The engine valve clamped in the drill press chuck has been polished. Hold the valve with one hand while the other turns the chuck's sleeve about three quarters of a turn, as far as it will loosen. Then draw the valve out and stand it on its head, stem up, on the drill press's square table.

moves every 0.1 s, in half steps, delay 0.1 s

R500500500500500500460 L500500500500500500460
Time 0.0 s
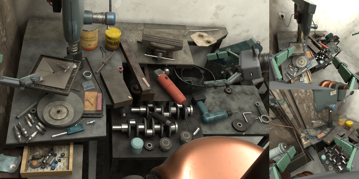C548 R584676440416550522525499597138e689713414 L430660411546549574586497449138e426689306

R487508505501502502460 L506506509500498500460
R465520516501502504460 L511516523500494500460
R436536528503504507460 L519530542500488500460
R411548542504506509460 L525542559498484501460
R394556548504508511460 L530550570499480503460
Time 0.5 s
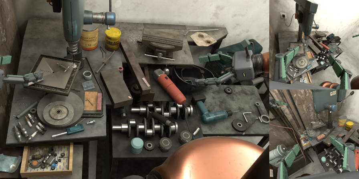C548 R578679443416548523526499597111e687715415 L432663415543549576588497453110e426690306

R387560551505510513460 L532552575499478503460
R382562551505510513460e425558506 L533554577501478502464
R382564551506510515460e422560503 L535554577500478500500
R381564552505510513461e418558500 L535554577500478500500
R382566551505510513500e419556496 L535556577500478500500
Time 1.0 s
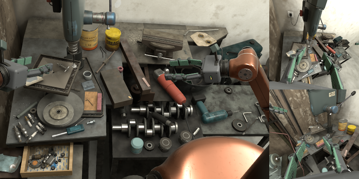C548 R555691453414541530532498595066e673725417 L438673430531550581594497466064e426690306

R383564553505510513500 L535554577501478502500
R383564553506512515500 L535556577499478503500
R383564553508512514500 L535554577499478503500
R383564553506512515500 L535554578498478501500
R383564553505510513500 L535554577500478500500
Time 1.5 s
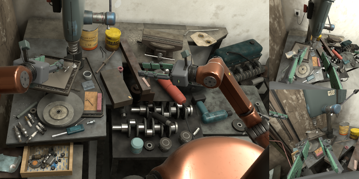C548 R531704464413532537538498592040e656735416 L445685446517552584598498481060e426684309

R383564553505510513500 L535556577501478502500
R382564551507510512500 L535556577501478502500
R381564552507510512500 L535556577499478503500
R383564553505512513500 L535554577499478503500
R383566553505512513500 L535554577499478503500
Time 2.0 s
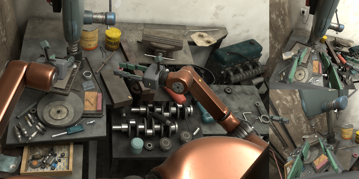C548 R507717475413523543544498590040e638740413 L452696461504552585600499496060e427667319

R383566553505512513500 L533556577498478501500e557372611
R382566551505510513500 L533554577498478501500
R392558547505510513500 L532552571498480501500
R407552541504508511500 L531544563501484502500
R435536532506508509500 L522532545501488502500
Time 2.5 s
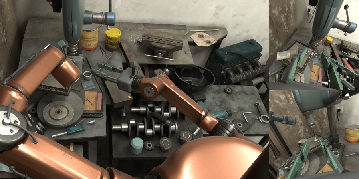C548 R486729485414515548549500587040e618738412 L457706475492553584600499510060e438642341

R468520521 L515516526
L506506510500496500500
R498502505500502500500
hold
hold
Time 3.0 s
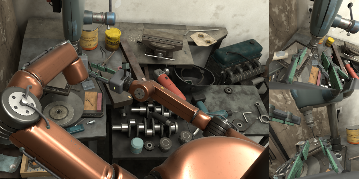C548 R478733489415510551552500586040e610733413 L460710481487553584599500515060e444637351

R501498502
L502498499
Re497510497
L502496499
Re496524495 Le498514494
Re497526497 Le497520493
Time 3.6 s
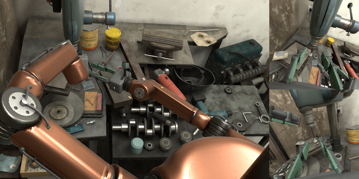C548 R478734489415511551552500586040e610733412 L460710481487553584599500515060e444638351

R502498499e495534498 Le496526489
Re496536500 Le493532488
Re494538500 Le493536488
Re494540502 Le492540486
Re493542503 Le490546487
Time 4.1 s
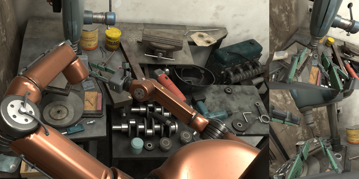C548 R478733489415511551552500586040e609740412 L460710481487553584599500515060e443643349

Re493544505 Le490552485
R500496500e492546507 L500498500e488556485
Re491548510 Le489560487
Re492548512 Le489564487
Re493548514 Le489566489
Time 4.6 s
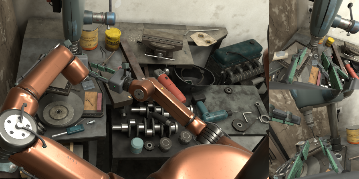C548 R478733489415511551552500586040e607748413 L460710481487553584599500515060e441653346

R502498499e491548514 L502496499e488566492
Re491546514 Le489566494
Re491544516 Le490564496
Re490542517 Le490564497
Re490542519 Le491564499
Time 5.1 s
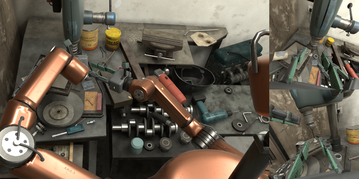C548 R478733489415511551552500586040e606758416 L460709481487553584599500515060e439666344

Re488542520 Le493564503
Re488542520 Le493566505
Re489540522 Le493566505
Re489540522 L502500499e492566507
Re487538522 L502500499e496564510
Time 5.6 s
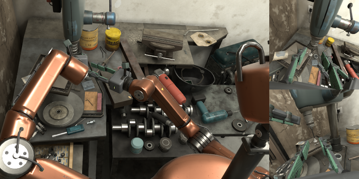C548 R478733489415511551552500586040e604766420 L460709481487553584599500515060e437679345

Re487538522 Le496562510
Re488536524 Le496562512
Re488536524 Le495562515
R502500499e488534524 Le498556516
Re489530522 L502500499e498548516
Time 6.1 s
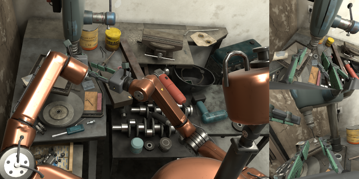C548 R478733489415511551552500586040e601774425 L460710481487553584599500515060e436692347

Re491524516 L502500499e499540513
Re493520514 Le498534512
R500500500e494516511 L500502500e500528511
Re494514511 Le499522509
R500502500
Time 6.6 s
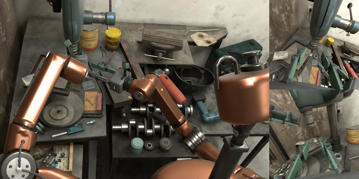C548 R478733489415511552552500586040e599778428 L460710481487553584599500515060e436700349

hold
Re499506503 L502500499e500508504
hold
hold
hold
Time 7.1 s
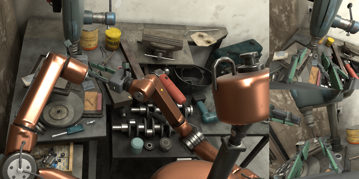C548 R478733489415511552552500586040e599780429 L460710481487553584599500515060e436703350

hold
hold
hold
R469502519 L497516529500492500500
R439504535e475440512 L493532559500486500500
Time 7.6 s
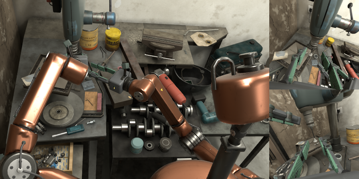C548 R478733489415511552552500586040e599780429 L460710481487553584599500515060e436703350

R418504548e464418512 L489542580500480500500
R419506550e457414506 L483546582500476500500
R427506544e457416500 L483540571501476502500
R436504538501502502486e460418497 L485534560501476502494
R451504533 L489530548501476502500
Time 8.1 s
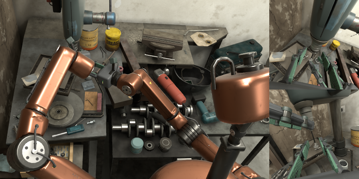C548 R465734496415511551551500586040e592766431 L458717493478554582597500526060e444693360

R464504527 L491524536500476500500
R479502517 L496514523
hold
hold
R500500500500500500474 L500500500500498500474
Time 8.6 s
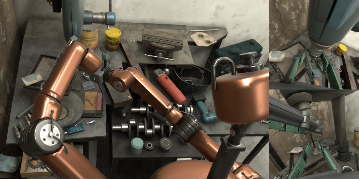C548 R456735502415510552552500585026e586756429 L456722501466553577592500540054e452687368

hold
hold
hold
hold
hold
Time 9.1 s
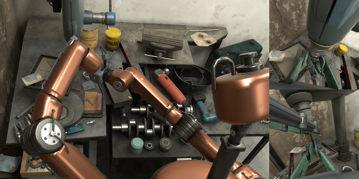C548 R456735502415510552552500585004e586756429 L456722502465553577591500541037e452687368

hold
hold
hold
hold
L499498498500516500500
L499498498500532500500
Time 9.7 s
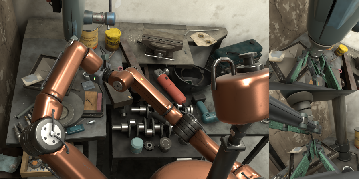C548 R456735502415510552552500585003e586756429 L456722502465554577591500541037e452687368

L499498498500546500500
L499498498500550500500
L499498498502552499500
L499498498502552499500
L499498498502550499500
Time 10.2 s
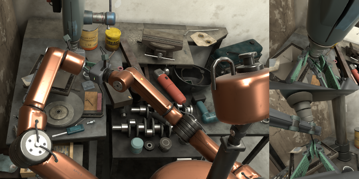C548 R456735502415510552552500585003e586756429 L456722502491554583599501511037e443696363

L499500498502550499500
L499500498502550499500
L497500499502550499500
L497500499501550497500
L497500499501550497500
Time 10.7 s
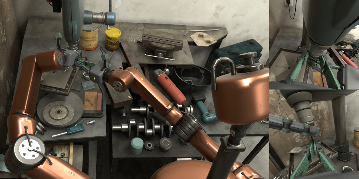C548 R456735502415510552552500585003e586756429 L456722502518554582598501478037e438704362

L497500499501550497500
L497500499501550497500e518506551
L496500500502550499500
L496500500502548499500e535502577
L496500500502544499500
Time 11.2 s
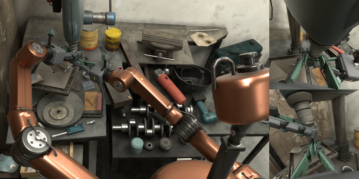C548 R456735502415510552552500585003e586756429 L456722502549554569582500442037e441706371

L496500500500536500500
L496500500500524500500
L496500500500514500517
hold
hold
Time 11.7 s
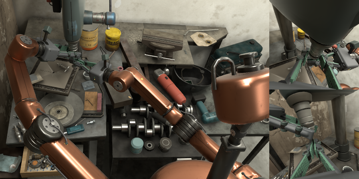C548 R456735502415510552552500585003e586756429 L455722502562553558568500427040e447708384

hold
R502498499 L504498499500498500500
L502498499500484500500
L499498498500468500500
L501496497500456500500
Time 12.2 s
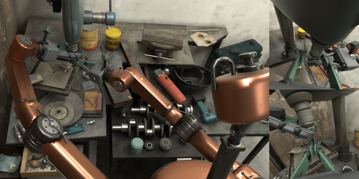C548 R456735502415510552552500585003e586756429 L455722502561553558569500428054e447708384

L503496497501450502500
R502498499 L505498496501448502500
L505496496503448501500
L503496497502448499500
L504496499502450499500
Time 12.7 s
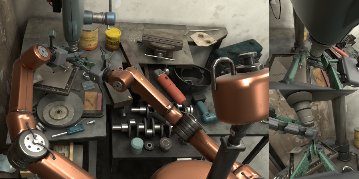C548 R456735502415510552552500585003e586756429 L455722502535554576591500458054e440704366

L504496499500450500500
L504498499500450500500
L504496499500448500500
L504496499500448500500e541434495
L502496499500448500500
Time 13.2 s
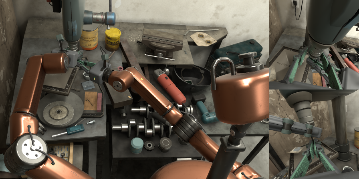C548 R456735502415510552552500585003e586756429 L456722502507553584600500492054e440699360

L501496497500448500500
L499496498500448500500e582410517
L499496498500448500500e583422525
L499496498500452500500e570442530
L499496498500460500474e554464532
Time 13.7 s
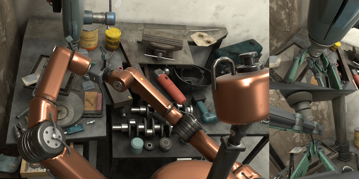C548 R456735502415510552552500585003e586755429 L456722501480553582597500523054e453683361

L500498500500474500500e531482524
Le511498517
L501500502
L502500499500500500500
L500500500500514500500e462530491
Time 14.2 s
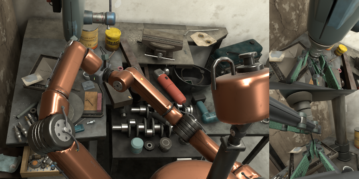C548 R456735502415510552552500585003e586756429 L456722502466553578591500540037e459679366

L500500500500530500500
L500500500500544500500
L500500500500550500500
L500500500500552500500
L500500500502552499500
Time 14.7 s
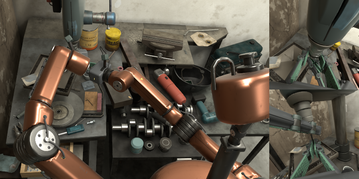C548 R456735502415510552552500585003e586755429 L456722502484554583598501518037e449688362

L500500500502550499500
L498500501501550497500
L498500501501550497500
L498500501501550497500
L498500501502550499500
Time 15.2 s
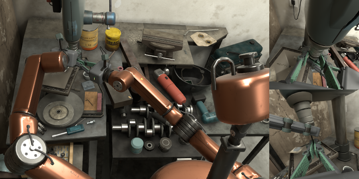C548 R456735502415511552552500585003e586755429 L456722502515554583598500482037e440700361

L498500501502550499500
L498500501502550499500
R502498499 L498500501502550499500
L498500501500550500500
L496500501500548500500
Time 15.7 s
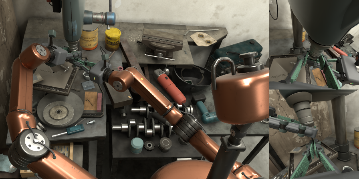C548 R456735502415510552552500585003e586755429 L456722502544554572586500448037e440705367

L496500501500544500500
L498500501500536500500
R499500498 L498500501500524500500e532510558
L498500501500514500517
hold
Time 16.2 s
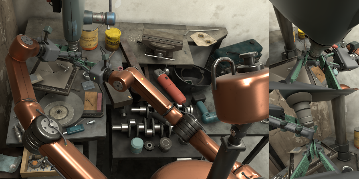C548 R456735502415510552552500585003e586756429 L456722502561554559569500428037e447707383

hold
hold
R502498499 L504498499
hold
hold
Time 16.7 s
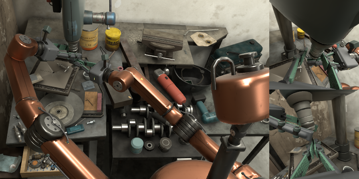C548 R456735502415510552552500585003e586756429 L455722502562554557568500426054e448708385

L500500500
R502498499
hold
L502498499
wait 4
L504498499
hold
hold
hold
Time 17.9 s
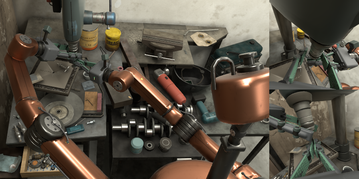C548 R456735502415510552552500585003e586756429 L455722502562554557568500426054e448707385

hold
L500498500500484500500
L499498498500468500500
L500496496500454500500
L504496494502450499500
L505496496502448499500
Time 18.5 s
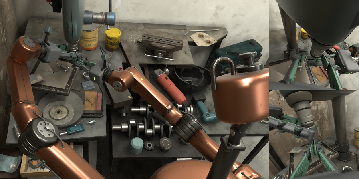C548 R456735502415510552552500585003e586756429 L455722502554554565577500436054e444705376

L506498498502448499500
L503496497500448500500
L503496497500450500500
L504496499500450500500
L504496499500450500500
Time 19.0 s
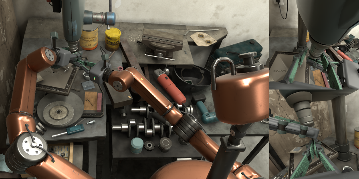C548 R456735502415510552552500585003e586756429 L455722501527554580595500468054e439702362

L504496499500448500500
L504496499500448500500
L502496499501448502500
L499496498500448500500
L499496498500448500500e593406517
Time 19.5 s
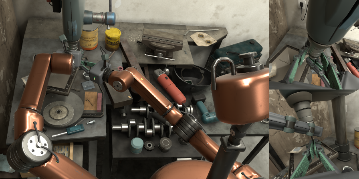C548 R456735502415510552552500585003e586756429 L456722501498553585600500503054e445691359

L500496496500448500500e592418526
L501496497500452500500e581438530
L501496497500460500474e562460531
L500498500500474500500e536482525
L501500502e513496516
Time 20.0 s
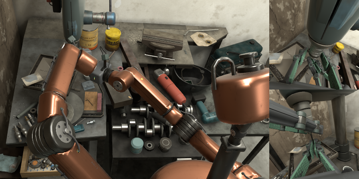C548 R456735502415510552552500585003e586756429 L456721501470553579594500535054e461677363

Le500502511
L500500500500500500500
L500500500500514500500e454536492
L500500500500530500500
L500500500500544500500
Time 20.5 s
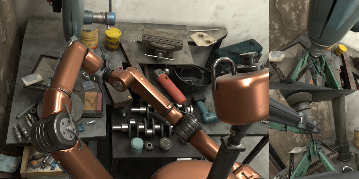C548 R456735502415510552552500585003e586755429 L456722501467553578592500539037e461677365

L500500500500550500500
L500500500500552500500
L500500500502552499500
L500500500501552497500
L500500500501550497500
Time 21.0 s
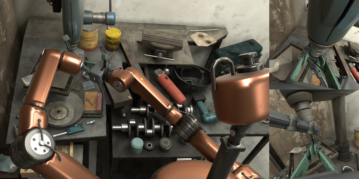C548 R456735502415511552552500585003e586756429 L456722501490554584599501511037e445693361

L500500500501550497500
L500500500502550499500
L500500500502550499500
L500500500502550499500
L500500500502550499500
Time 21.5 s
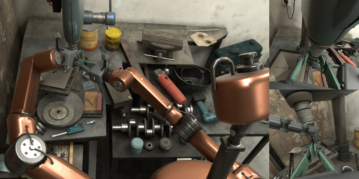C548 R456735502415511552552500585003e586756429 L456721501521554581597500475037e439702362

L500500500502552499500
L499500503500552500500
L499500503500550500500
L501502502500544500500
L501500502502536499500
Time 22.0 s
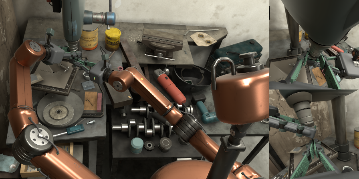C548 R456735502415510552552500585003e586756429 L456721501551554567579500439037e442705374

L500500500502524499500
L500500500500514500517
hold
L500500500500502500500
hold
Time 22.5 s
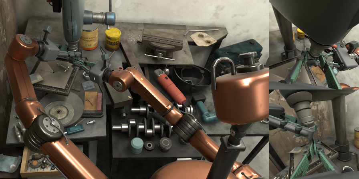C548 R456735502415510552552500585003e586756429 L455722501562554557568500427041e448708384

hold
L502498499
hold
hold
L500498500500484500500
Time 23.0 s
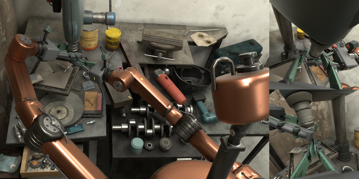C548 R456735502415510552552500585003e586756429 L455722502562553557568500426054e448708385

L500498500500468500500
L503498497500454500500
L504496494500450500500
L505498496500448500500
L503498497500450500500
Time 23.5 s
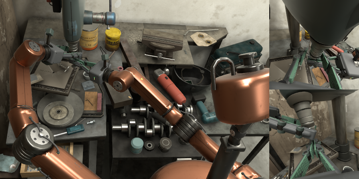C548 R456735502415510552552500585003e586756429 L455722502547554570584500445054e442704372

L503498497503450501500
L503496497503450501500
L504496499500448500500
L504496499500448500500
L504496499500448500500
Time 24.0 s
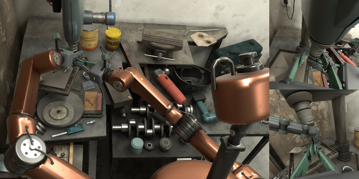C548 R456735502415510552552500585003e586756429 L456722501519554582598500478054e439701361

L504496499500448500500
L502496499500448500500
L502496499500448500500
L501496497500448500500e582414517
L499496496500448500500e581426526
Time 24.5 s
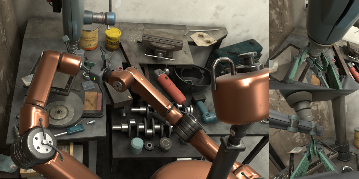C548 R456735502415510552552500585003e586756429 L456722502489553584599500513054e447689360

L499496496500452500500e568444531
L500496500500460500474e553464531
L500498500500474500500
L501500502e511498517
Le499504509
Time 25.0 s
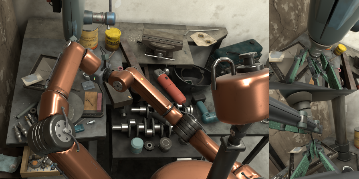C548 R456735502415510552552500585003e586756429 L456721501466553578592500540046e460678365

L500500500500500500500
L500500500500516500500e462530491
L500500500500532500500
L500500500500544500500
L500500500500550500500
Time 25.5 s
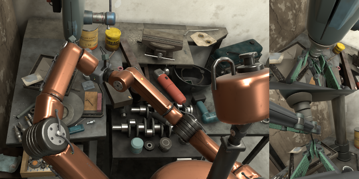C548 R456735502415510552552500585003e586756429 L456722501471553579594500535037e456682364

L500500500500550500500
L500500500502550499500
L500500500501550497500
L500500500501550497500
L500500500502552499500
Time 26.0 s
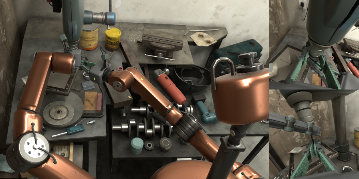C548 R456735502415511552552500585003e586756429 L456722501503554584600501497037e442696360

L500500500502552499500
L500500500502550499500
L500500500502550499500
L500500500502550499500
L500500500500550500500
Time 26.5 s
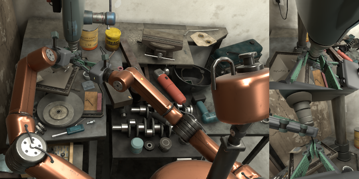C548 R456735502415511552552500585003e586756429 L456722501530554579594500465037e439703363

L498500501500550500500
L498500501499550498500
L498500501499544498500
L500500500502538499500
L500500500502526499500
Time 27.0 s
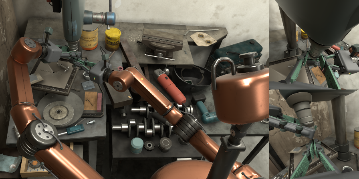C548 R456735502415510552552500585003e586756429 L456721501557554562574500432037e444706377

hold
hold
hold
hold
hold
L500500500500500500517
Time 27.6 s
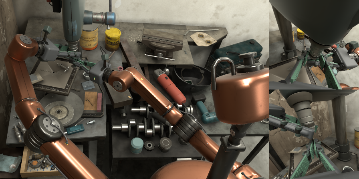C548 R456735502415510552552500585003e586756429 L456721502562553557568500426037e447708384

hold
L500500500
hold
hold
hold
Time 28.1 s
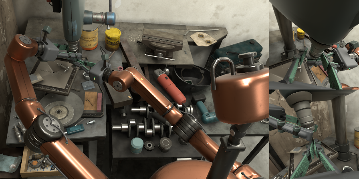C548 R456735502415510552552500585003e586756429 L455722502562553557568500427054e447708385

R502502499 L494492491501500502508
R502506499 L482482481
R501512497 L466466464501498502516
R501520497 L453452448498492501500
R499526498 L449442436495484504513
R501532497 L452436429493474505500
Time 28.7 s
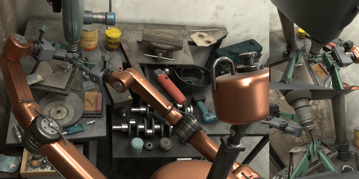C548 R456737502415511552552500585003e586757429 L451718497561554558569500427071e446707382

R501532497 L462436427492468507500
R502532499 L476438428490464508500
R502528499 L486444439490466508500
R502522499 L493454451491472506500
R502514499 L499468466493480503500
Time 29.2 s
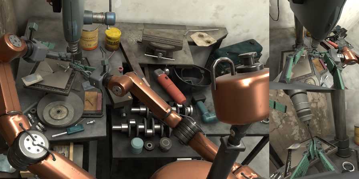C548 R456744502415510552552500585003e587761429 L443705484545559567583500444081e440702364

L501482480496490501500
hold
hold
hold
hold
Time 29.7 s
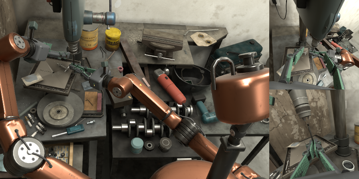C548 R456746502415510552552500585003e587762429 L443701479539562569587500451081e439701359

hold
hold
hold
R504496499
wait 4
R499498486
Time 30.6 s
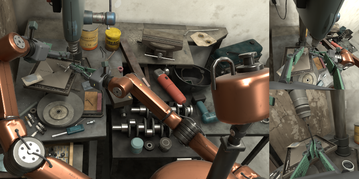C548 R456745502415510552552500585003e587762429 L443701479539562568587500451081e439701359

R493498472
R487492456e499510496
R479486446e497498499
R470486445e493482498
R463490450e486470497
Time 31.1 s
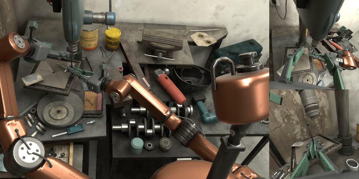C548 R454744495415510552552500585003e587764428 L443701479539562568587500451081e439701359

R456496459e478460494
R453504469e472456490
R455510479e471458486
R463516489e473466485
R476518494e480476488
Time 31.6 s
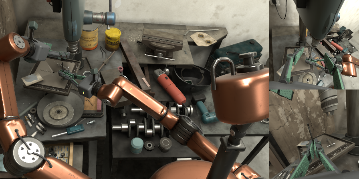C548 R445745488415510552552500585003e583757427 L443702479539562568587500451081e439701359

R486518497e489484494
R493512498
R497510499
R499506498
R502506499
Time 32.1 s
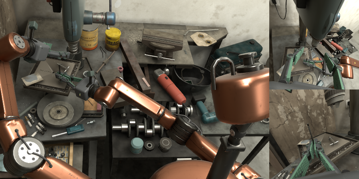C548 R442748488415510552552500585003e580753425 L443702479539562568587500451081e439701359

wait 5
R502502499
hold
hold
hold
R502502499500500500524
hold
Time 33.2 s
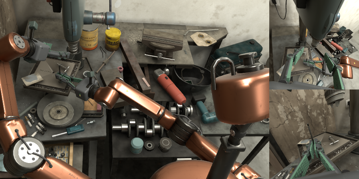C548 R442748488415510552552500585003e580754425 L443701479539562569587500451081e439701359

hold
hold
hold
hold
R509496494500500500515
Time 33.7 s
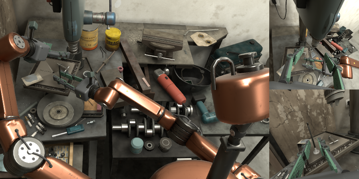C548 R442749488415510552552500585030e580754425 L443701479539562568587500451081e439701359

R525492486
R547484473499500498528
R568476460496500495500 L502498499
R584462452494500490523
R593450446490500487500
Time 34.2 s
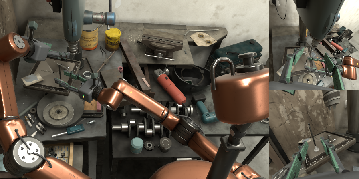C548 R447747484415511552552500585056e586760429 L443701479539562568587500451081e439701359

R592438444488500481516
R587432448487500479500
R572432454487498479500
R555442465491498482500
R536456477493498488500
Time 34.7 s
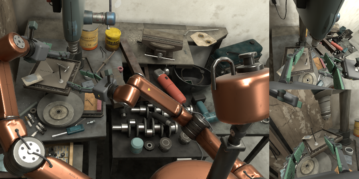C548 R463737475417523551552500585080e598758436 L443701479539562568587500451081e439701359

R521474487
R510488492499500496500
hold
hold
hold
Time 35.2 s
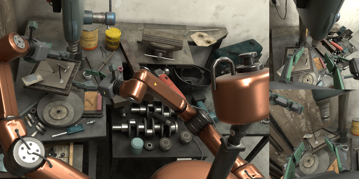C548 R469730471419530549552500585080e600753438 L443701479539562568587500451081e439701359

R500498500
hold
hold
hold
hold
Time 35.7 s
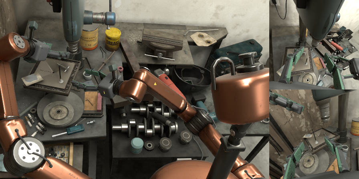C548 R469730471419530550552500585080e599753438 L443701479539562569587500451081e439701359

hold
hold
hold
hold
hold
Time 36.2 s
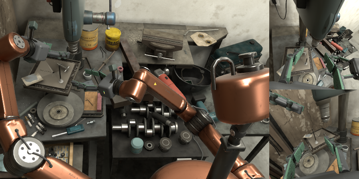C548 R469730471419530550552500585080e599753438 L443701479539562569587500451081e439701359

done
